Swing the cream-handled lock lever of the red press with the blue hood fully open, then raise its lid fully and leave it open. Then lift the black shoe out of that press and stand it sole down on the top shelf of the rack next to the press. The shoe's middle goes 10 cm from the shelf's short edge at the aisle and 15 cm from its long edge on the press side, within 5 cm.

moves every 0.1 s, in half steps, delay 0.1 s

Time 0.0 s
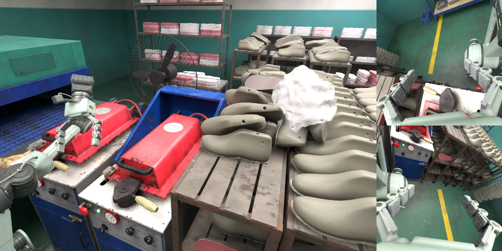C528 R349595250572556542565467432116e247623230 L413596386511566426404526509116e371619475

hold
L504502500500496502500
L522512494501484508500
L549528490499466516500e472476500
L576546491500446522500e452460500
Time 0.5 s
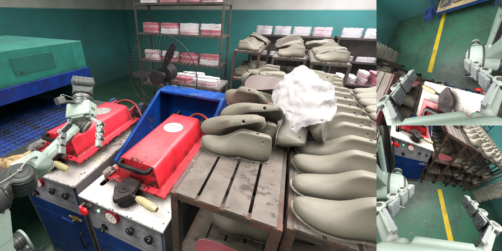C528 R349595250572556542565467432116e247623230 L418599385516567428402519496116e368617475

L596564498500432524500e443444495
L605580509502424524500e441428487
L600590523502420520500e440420479
L585590535503426514500e445416471
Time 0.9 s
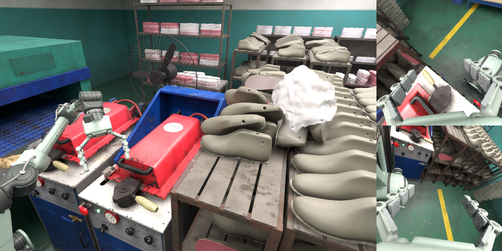C528 R349595250572556541565467432116e247623230 L440616387540573444417502444116e356602473

L566580538503438508500e455418464
L547566534502452502500e467430463
L528544526502468500500e477450472
L516524517502482500500
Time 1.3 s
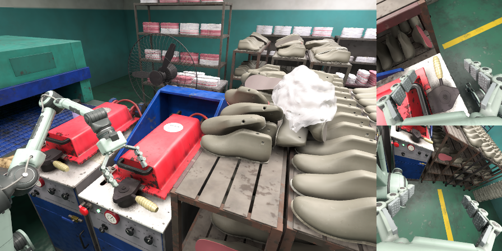C528 R349595250572556541565467432116e247623230 L451630394554576463443500418116e349587466

hold
L500502502
hold
hold
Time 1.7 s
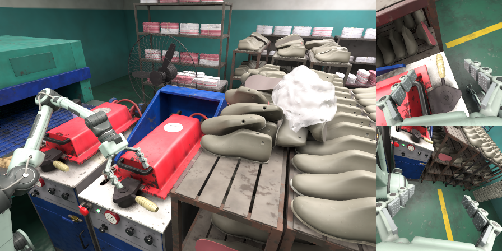C528 R349595250572556542565467432116e247623230 L452631395555576465445501416116e348586465

L506514497500500500460
L512532495500500500460
L517548492500500500460
L519556490
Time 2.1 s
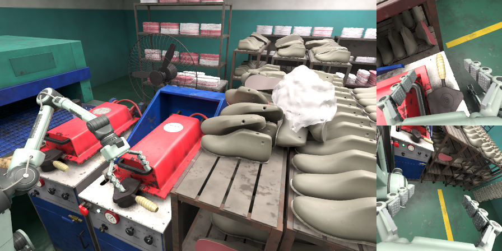C528 R349595250572556542565467432116e247623230 L454638394555576465445501416114e352585465

L521558490500500500460
L521558490500500498460
L519554490500500498462
L515550491
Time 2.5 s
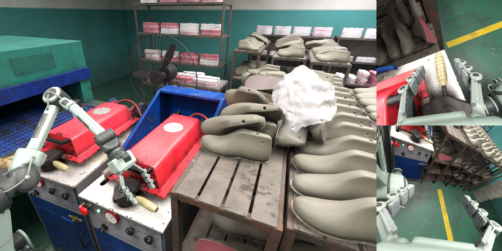C528 R349595250572556541565467432116e247623230 L459651391555576465445501416076e360583463

L515546493
L515542493500500500460
L512534495500500500460
L510526495500500500460
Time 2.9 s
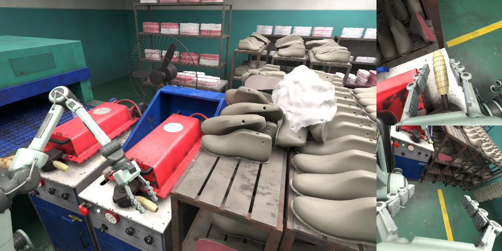C528 R349595250572556541565467432116e247623230 L462660390555576465445501417040e367582461

L506514497500500500460
L502504502
hold
hold
L495502492500508502500
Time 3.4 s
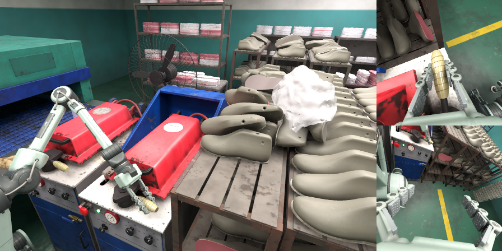C528 R349595250572556542565467432116e247623230 L462661389555576465445501417027e368582461

L486500483500518502500
L477500470500530502500
L466500459500538502500
L467502467500538502500
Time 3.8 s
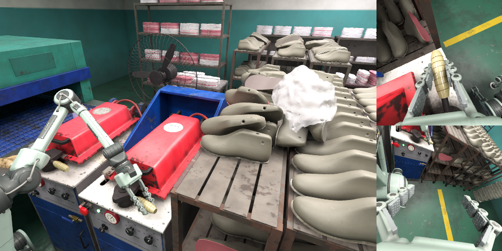C528 R349595250572556542565467432116e247623230 L460661386548576457433501426027e369592467

L465502471500536502500
L464502473502536502500
L462502475502536502500
L460500479502536502500
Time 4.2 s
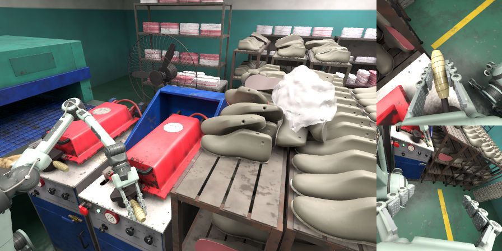C528 R349595250572556542565467432116e247623230 L453661380535577446415501447027e371602471

L458502482502536502500
L457502486502536502500
L455502488502536502500
L455502492502536502500
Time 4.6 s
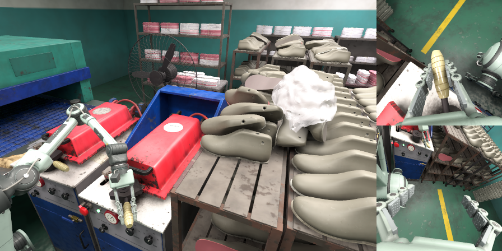C528 R349595250572556542565467432116e247623230 L445661376519577440404502472027e373608472

L455502496504536502500
L454502500504536502500
L454502502504536502500
L454502506502536502500
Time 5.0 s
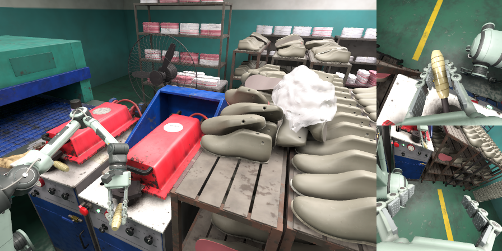C528 R349595250572556542565467432116e247623230 L436661374502578438400502499027e375612473

L455502510502536502500
L457502512504536500500
L457502516504536500500
L460502520504536500500
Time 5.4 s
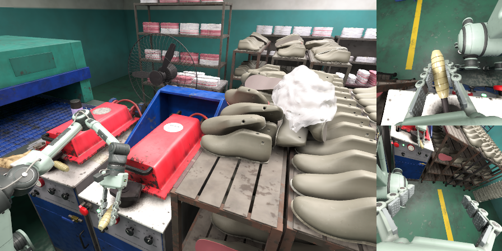C528 R349595250572556542565467432116e247623230 L427661375485579441404502527027e377615473

L462502521504536500500
L462502525504536500500
L464502527504536500500
L466502529504534500500
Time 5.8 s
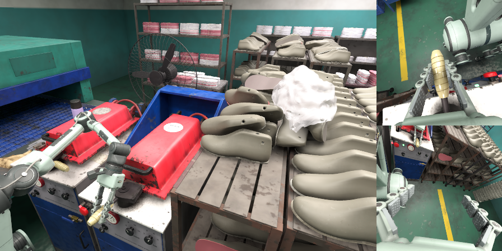C528 R349595250572556542565467432116e247623230 L418661379470580448415502552027e379617473

L469502531504534500500
L476502528504528500500
L484502523502520500523
L491502517502510500500
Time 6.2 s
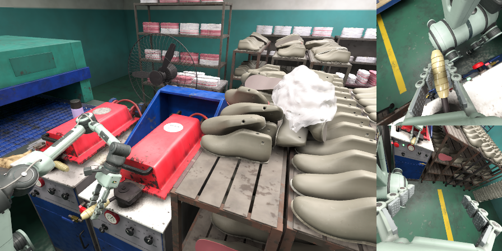C528 R349595250572556542565467432116e247623230 L412661383460580456429502570027e380618473

hold
hold
hold
hold
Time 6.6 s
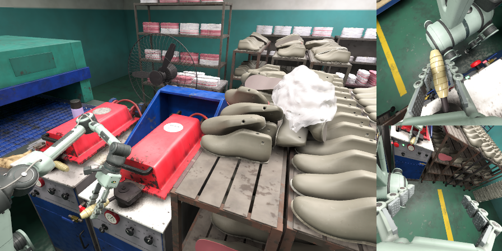C528 R349595250572556542565467432116e247623230 L412662385458581458430501572042e379618473

hold
hold
L500500500500502500500
hold
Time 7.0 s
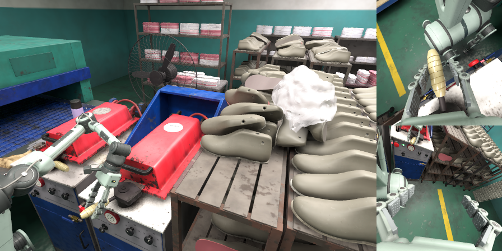C528 R349595250572556542565467432116e247623230 L412661385458581459431501572050e379618473

hold
L504474504502492496500
L511448509505482494481
L519440510507474489500
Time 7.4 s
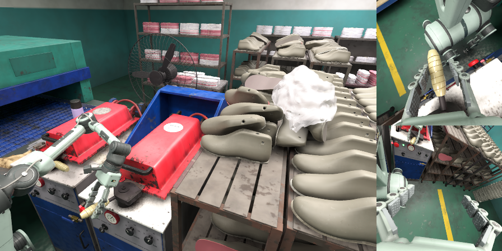C528 R349595250572556542565467432116e247623230 L412657386461582458428502569050e377616473

L529446506507470487500
L534462501507468489500
L538478497507466489500
L538488495509468487500
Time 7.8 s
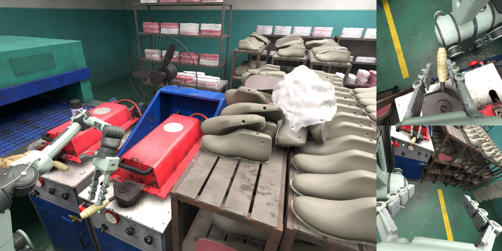C528 R349595250572556542565467432116e247623230 L419647387479587456414505551031e374613473

L540492493509468487500
L540492493507466487500
L540492493507466487500
L540492493507468487500
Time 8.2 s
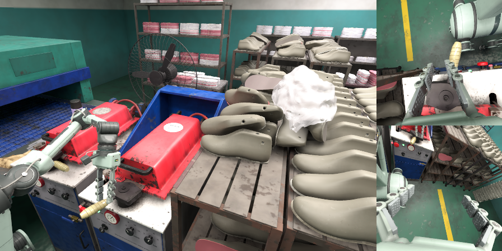C528 R349595250572556541565467432116e247623230 L428645385499591459404511527031e376612473

L540494493509468487500
L536494497509468487500e503472492
L534492499507468485500e493462491
L530490501507466485500
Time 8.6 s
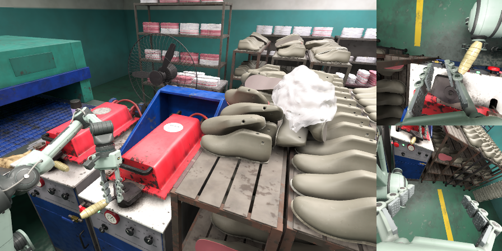C528 R349595250572556541565467432116e247623230 L436644384517593468402520504031e377607471

L527492506507466487500
L523492510509468487500
L521490512509468487500
L518490517507468487500
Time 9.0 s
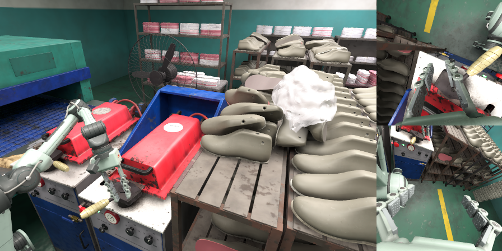C528 R349595250572556541565467432116e247623230 L442642386534592480407530481031e374596467

L514490521507468487500
L510490523509466485500
L506490524509466487500
L502490528507468487500
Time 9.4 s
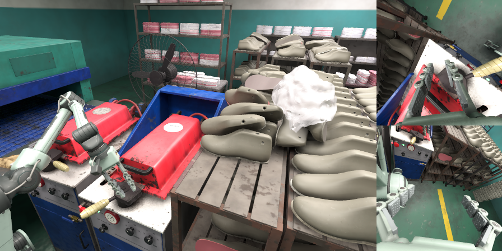C528 R349595250572556541565467432116e247623230 L445639390546589497418541460031e369585463

L501490532507468487500
L499490534509468487500
L497490534509468487500
L497490534509466487500e486468479
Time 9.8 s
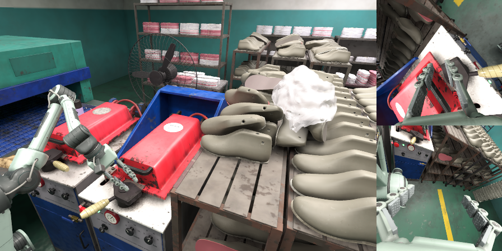C528 R349595250572556542565467432116e247623230 L445637397553583514435551444031e364577458

L495490537509466489500e505484488
L497490536509468489500e511494493
L499492536507468487500e518500496
L501504538507472489500e516500497
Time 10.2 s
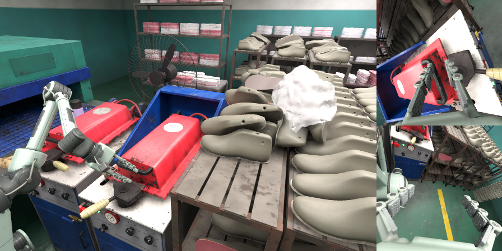C528 R349595250572556542565467432116e247623230 L444635406555577533456560434031e366575456

L507518540505478492500
L513528535504488496500
L514530527
L514528521
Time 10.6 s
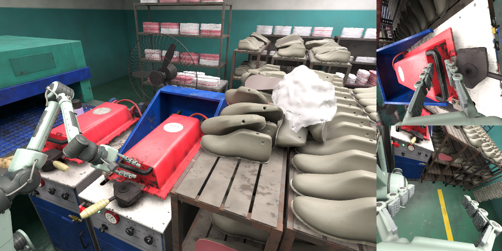C528 R349595250572556542565467432116e247623230 L446639413554573543469565430031e368577457

L509522515
L505512506
hold
L500498500
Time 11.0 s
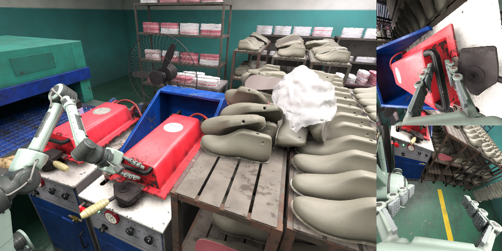C528 R349595250572556542565467432116e247623230 L448643416554573543468565431031e368578458

L500498500500500500469
L500500500
hold
hold
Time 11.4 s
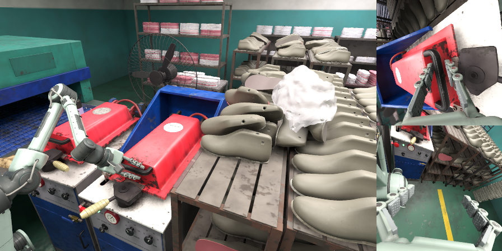C528 R349595250572556542565467432116e247623230 L448643416554573543468565431027e368578458

hold
hold
hold
hold
L500482502502500500500
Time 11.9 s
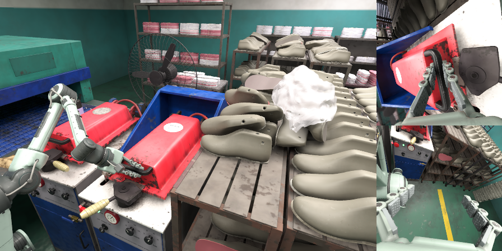C528 R349595250572556542565467432116e247623230 L448643416554572543469565431017e368578458

L503458506504500498500
L505428510507502493500
L505410514511502491500
L510400519513504489500e474496502
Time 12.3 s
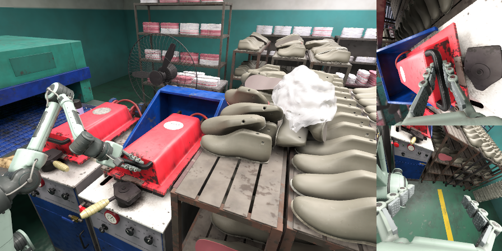C528 R349595250572556542565467432116e247623230 L449631418555570546470568433017e364576457

L510394525513504489500e483510512
L513392529515504487500e479506508
L515396533515504489500e474494498
L517396539515504489500
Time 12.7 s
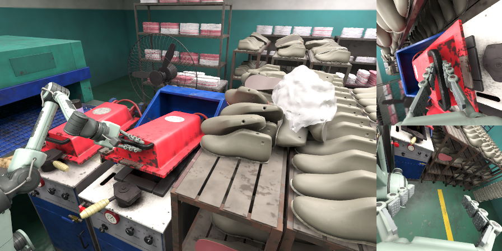C528 R349595250572556542565467432116e247623230 L451609423561562550473575440017e359576458

L520396542515504489500
L520400544515504489500
L522402546515504489500e496506504
L522406550515504489500e509516511
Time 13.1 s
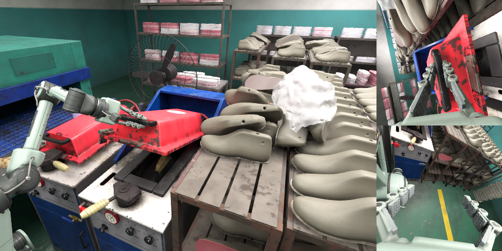C528 R349595250572556542565467432116e247623230 L455588431566553553476582448017e356576458

L525408552515504489500e505510508
L525410556515502491500e498500500
L527410558513502491500
L527414560513504491500
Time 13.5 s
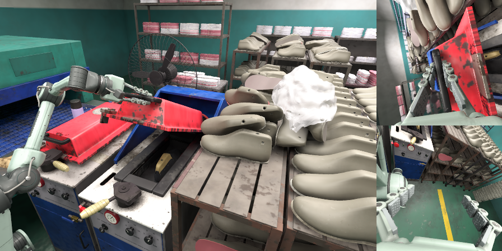C528 R349595250572556542565467432116e247623230 L460568443571544556480588456017e357577458

L527418560513504491500
L527422560513502491500
L529424562513504491500
L530428566513504491500
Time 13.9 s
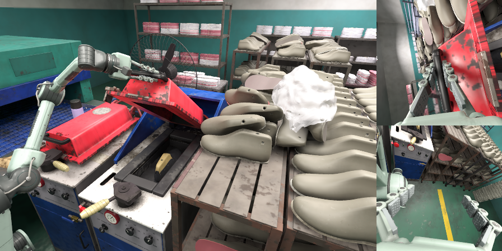C528 R349595250572556542565467432116e247623230 L466551457575535557484592464017e358575457

L530432568513504491500
L532434569513504491500
L532436571513504493500
L534440573513504493500
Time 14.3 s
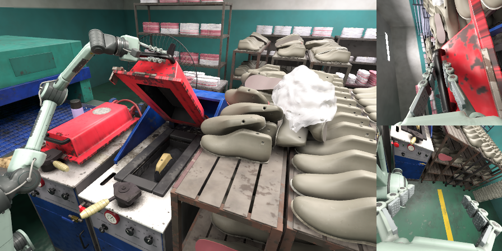C528 R349595250572556542565467432116e247623230 L474536473578526557488595473017e362574456

L534444573513504491500
L535446575513504491500
L534450573513504493500
L527464558512502495500
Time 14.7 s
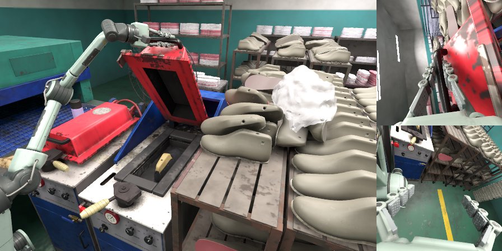C528 R349595250572556542565467432116e247623230 L481524491581517556492598482017e371573453

L517478535508502495513
L507490513
hold
hold
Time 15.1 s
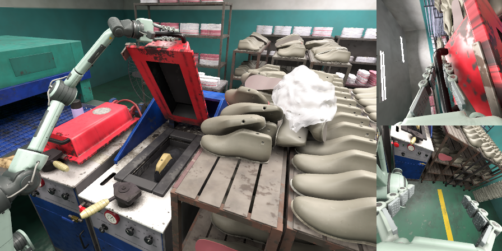C528 R349595250572556542565467432116e247623230 L483522495582515556493599485018e374573451

hold
hold
L502502498
hold
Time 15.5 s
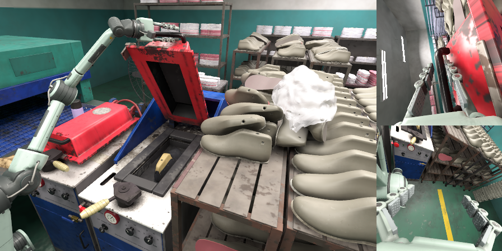C528 R349595250572556542565467432116e247623230 L484521496582514556494599485030e374572451

hold
L486494483
L469488467
L446486455494494497500e461498509
L431494450487490493500
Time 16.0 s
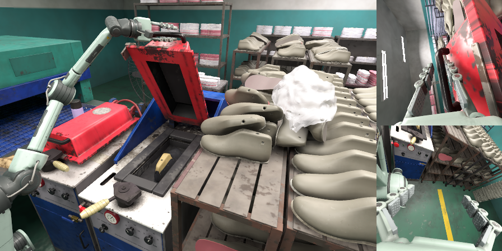C528 R349595250572556542565467432116e247623230 L479519491581514556494599485030e368572453

L423506450483484491500
L418518455477480490500
L424526458475478486500e467512515
L435536464475478486540e483518518
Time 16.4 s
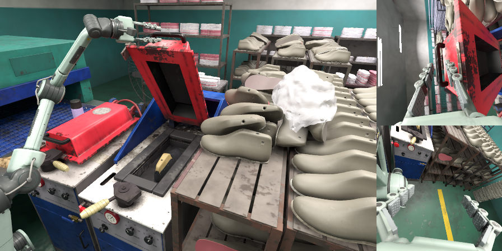C528 R349595250572556542565467432116e247623230 L461521480575515565506596471030e357574456

L453548470475478488540e487510509
L466554475475476488540e490506505
L480566480475476486540
L495578486473478486540
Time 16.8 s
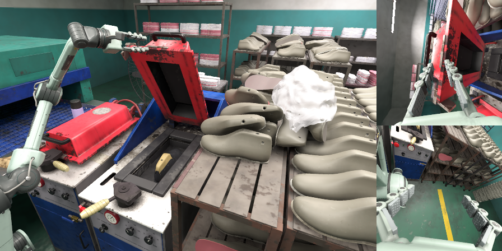C528 R349595250572556542565467432116e247623230 L451532474565520574522587457037e355577458

L507584491473478488538
L511588493475476488500
L515590493475476488500
L518592494475478488500
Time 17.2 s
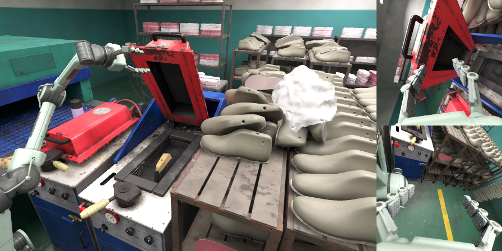C528 R349595250572556542565467432116e247623230 L453551472554528579540575446072e359580460

L518592494475478486500e523512506
L518592494475478486500e514500499
L517590492475478488500e507488491
L517590492475478488500e513492493
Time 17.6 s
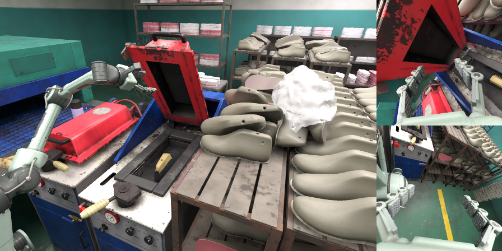C528 R349595250572556542565467432116e247623230 L457571470544538581556559442080e362580461

L518590494477478486500e513492493
L518592494475478486500e518498494
L515588493475478486500e517496492
L517590492475478486500e524504498
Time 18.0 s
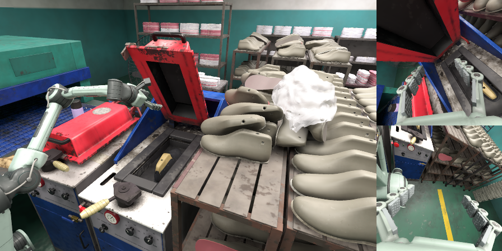C528 R349595250572556542565467432116e247624230 L460592469534549580572541444080e366579459

L518588494477478486500e524504500
L518592494475478486500e524504498
L517590492475478486500
L517590492477478486500
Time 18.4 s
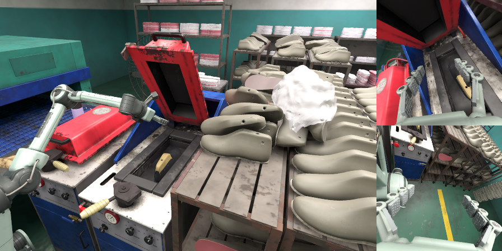C528 R349595250572556542565467432116e247623230 L464612468526560575585523452080e373581459

L517592492477478486500
L517592492477480486500
L516594495479482488500
L514594499481484490500
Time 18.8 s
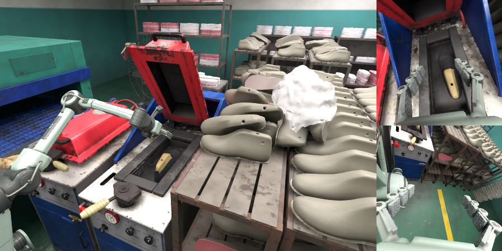C528 R349595250572556542565467432116e247623230 L468633466522570568593506464080e379591463

L510580503
L505558506496498498500
L500534502
L500518500
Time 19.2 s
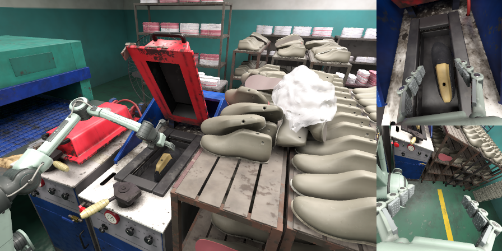C528 R349595250572556542565467432116e247623230 L470649467520574564595500470080e381597466

hold
hold
hold
hold
L501514508
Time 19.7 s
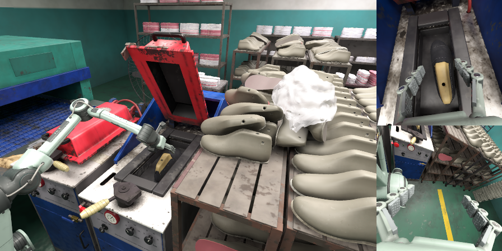C528 R349595250572556542565467432116e247623230 L470650467520574564595500470080e381597466

L502528518500502500500
L502540522
L502546522500502500500
L502546520
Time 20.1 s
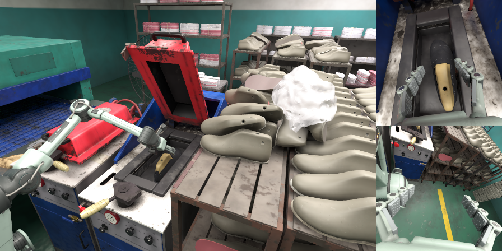C528 R349595250572556542565467432116e247623230 L470657470521575563595500469080e381600467

L501544516
L503542512
L503540510
L503534508
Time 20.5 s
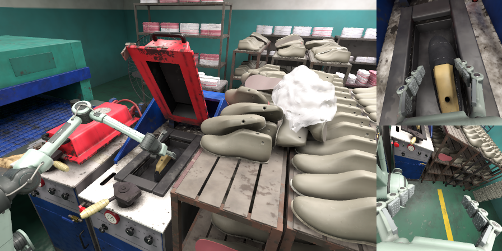C528 R349595250572556542565467432116e247623230 L471667474522574563595500468081e381602468

L499534508500500502460
L497530508500500504460
L497524506499500506460
hold
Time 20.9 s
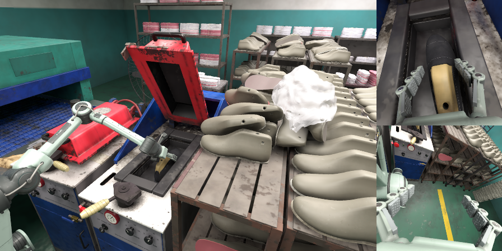C528 R348595250572556542565467432116e247623230 L472669474525573563594496467081e381602468

L492520505501498510460
L491520507501496510490
L493522509501496510490
L493524509501496510490
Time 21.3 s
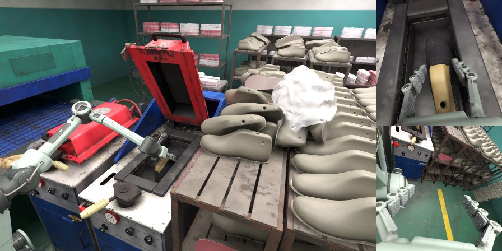C528 R349595250572556542565467432116e247623230 L472669474526574563594496466066e381602468

L493524511501496508490
L493522509501496508490
L493520509501498508460
L493520509501498506490
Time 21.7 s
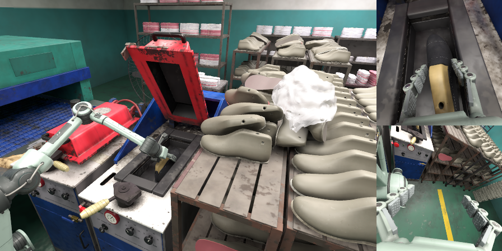C528 R349595250572556542565467432116e247623230 L472669474524574563594497467063e382603468

L493520509501496506490
L491522511501496506490
L491522511501498506490
L491522511501498506490
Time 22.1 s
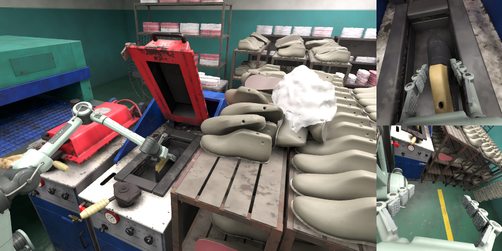C528 R349595250572556542565467432116e247623230 L472669474525574563594497467060e381602468

hold
L493518511
L493508511
L493490511
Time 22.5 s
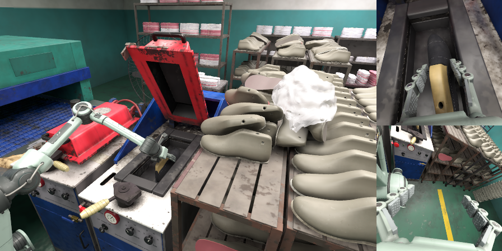C528 R349595250572556542565467432116e247623230 L472669474525574563594497466059e381602468

L493460509501496506500
L498426504
L500400498
L498396498
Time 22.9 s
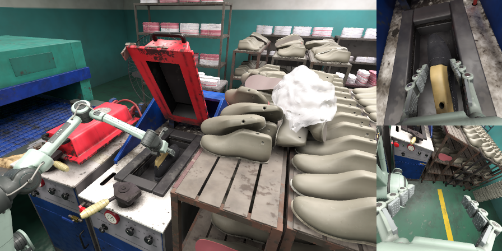C528 R349595250572556542565467432116e247623230 L471657475521575563595500468058e380599467

L500414498
L500436498
L500466498
L500486500
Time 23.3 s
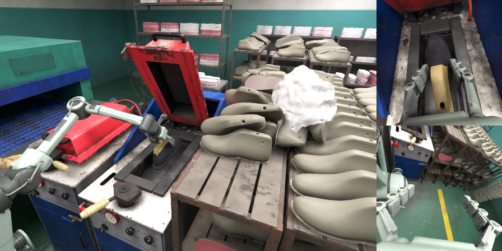C528 R349595250572556542565467432116e247623230 L471643475521575563595500468058e378595466

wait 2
L498494498
hold
L498494498
L498492498
hold
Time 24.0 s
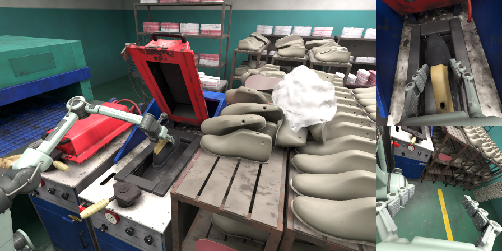C528 R349595251572556542565467432116e247623230 L471643475521575563595500468058e378595466

L498494498
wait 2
L494480478502510500500
L488462455502520500500
L484446433500528500500
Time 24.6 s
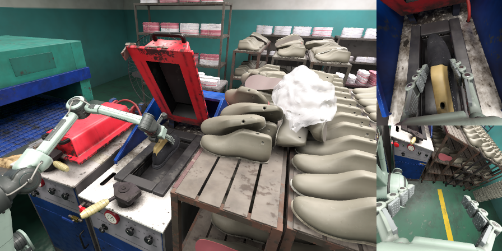C528 R349595251572556541565467432116e247623230 L471641472525574562593500463058e375593466

L481440421500532500500
L481438417500534500500
L481438417500534500500
L483438417500534500500
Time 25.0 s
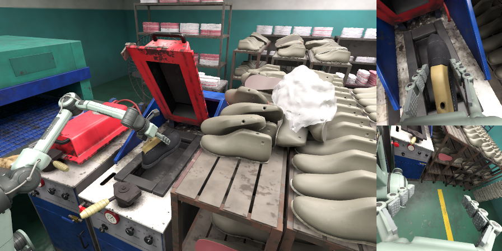C528 R349595251572556541565467432116e247623230 L467628455540574554581500441058e369590466

L483438417500536500500
L481436417500536500500
L481436417500536500500
L483438415500536500500
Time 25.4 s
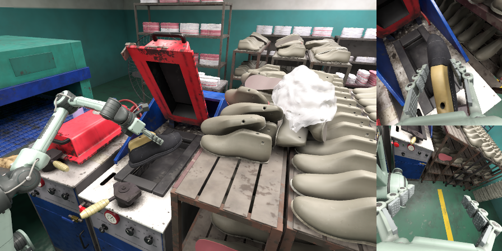C528 R349595251572556541565467432116e247623230 L463615437552574541562500421058e366587465

L487440417500534500500
L497442418500534498500
L509442417500536498500
L525446418500536500500
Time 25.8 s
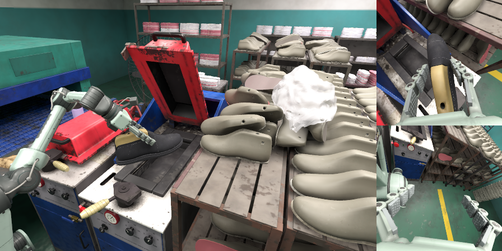C528 R349595250572556541565467432116e247623230 L461603419561574526539500408058e368582461

L539452420500536498500
L556460425500534498500
L571466434500530498500
L581474441498526498500
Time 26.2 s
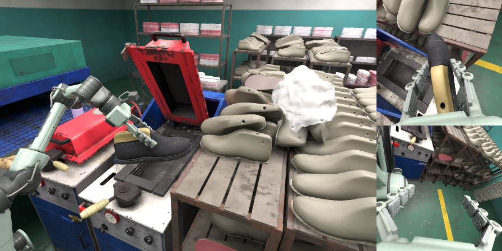C528 R349595251572556541565467432116e247623230 L471594402565575510514501401058e376575453

L586478448498524498500
L590482454500522498500
L593482456500520496500
L591484456500520496500
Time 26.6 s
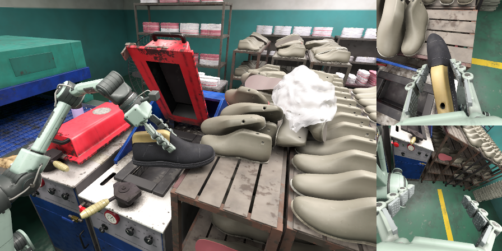C528 R349595250572556541565467432116e247623230 L490591390566575498496501400058e389571442

L591484456498520496500
L591484458498520496500
L591482458500520496500
L589484458500518496500
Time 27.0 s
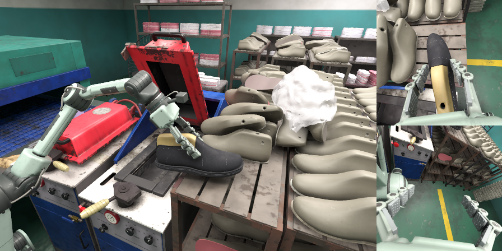C528 R349595250572556541565467432116e247623230 L510589381564575486479500402058e403571428

L583490461500516498500
L564504472498514498500
L543518482498508496500
L522522494e516520505
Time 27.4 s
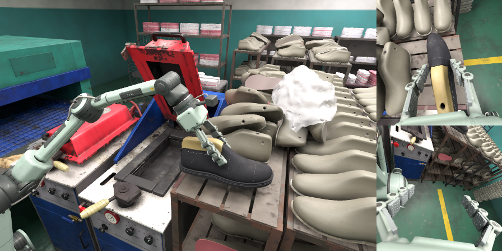C528 R349595250572556541565467432116e247623230 L526590372562575478467500405058e415575415

L506524499500500498500e506514518
L500522504e498508518
L498514502e497506512
L496504500e495502506
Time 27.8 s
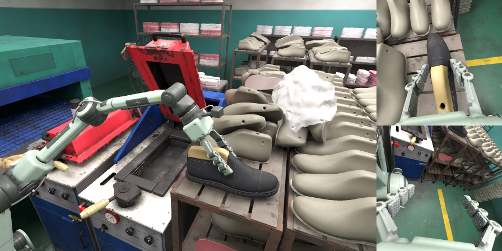C528 R349595250572556542565467432116e247623230 L528596372563575478467500406058e416578418

hold
hold
L498504500500500500534
hold
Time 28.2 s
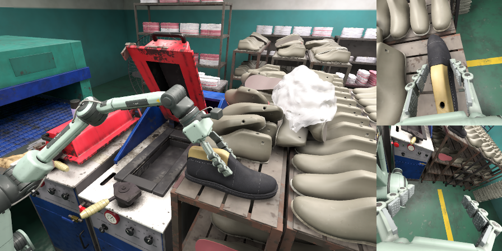C528 R349595250572556542565467432116e247623230 L528596372563574478467500406058e415578419

hold
hold
hold
hold
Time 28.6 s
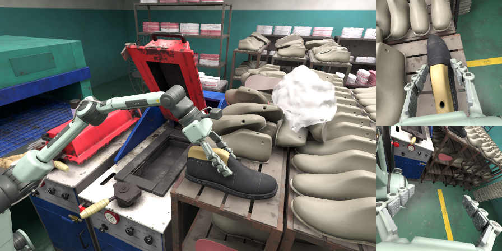C528 R349595250572556542565467432116e247623230 L528597372563574478467500406070e415578419

hold
L502500502
L500496502
L490478503
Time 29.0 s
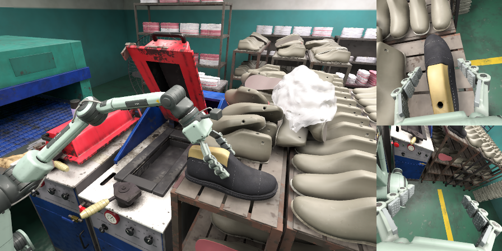C528 R349595250572556542565467432116e247623230 L528597372563574478467500406092e415578419

L480454506
L473432508
L467418513
L465414513
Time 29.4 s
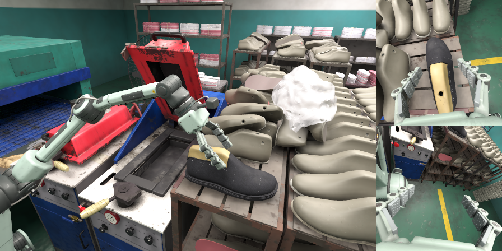C528 R349595250572556542565467432116e247623230 L523585374563574478467500406092e412573417

L465416511e492482477
L473430508e506498479
L481448508e517508482
L490474505e513508491
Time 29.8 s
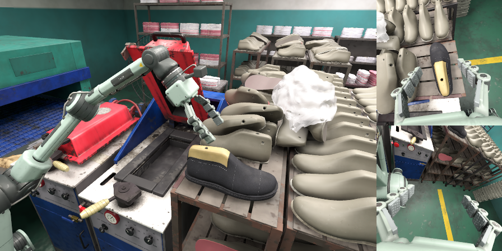C528 R349595250572556542565467432116e247623230 L516568376563574478467500406092e412572412

L498492502
L500500500500500500500
hold
L500500500
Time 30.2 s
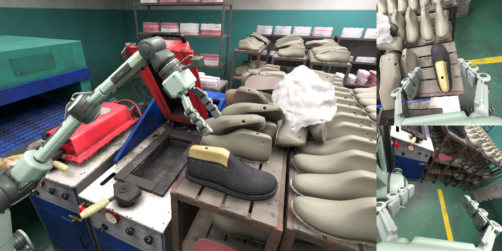C528 R349595250572556542565467432116e247623230 L515566376563574478467500406092e413572412

hold
hold
hold
hold
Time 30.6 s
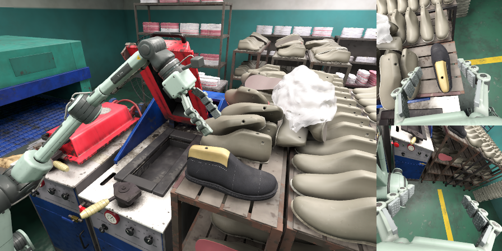C528 R349595250572556542565467432116e247623230 L516566376563574478467500406092e413572412

hold
hold
hold
hold
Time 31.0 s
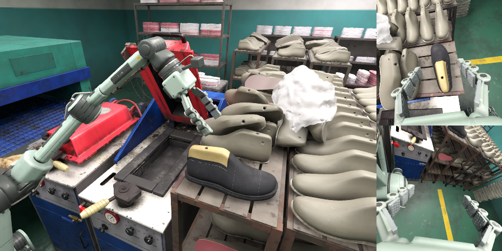C528 R349595250572556542565467432116e247623230 L516566376563574478467500406092e413572412

done
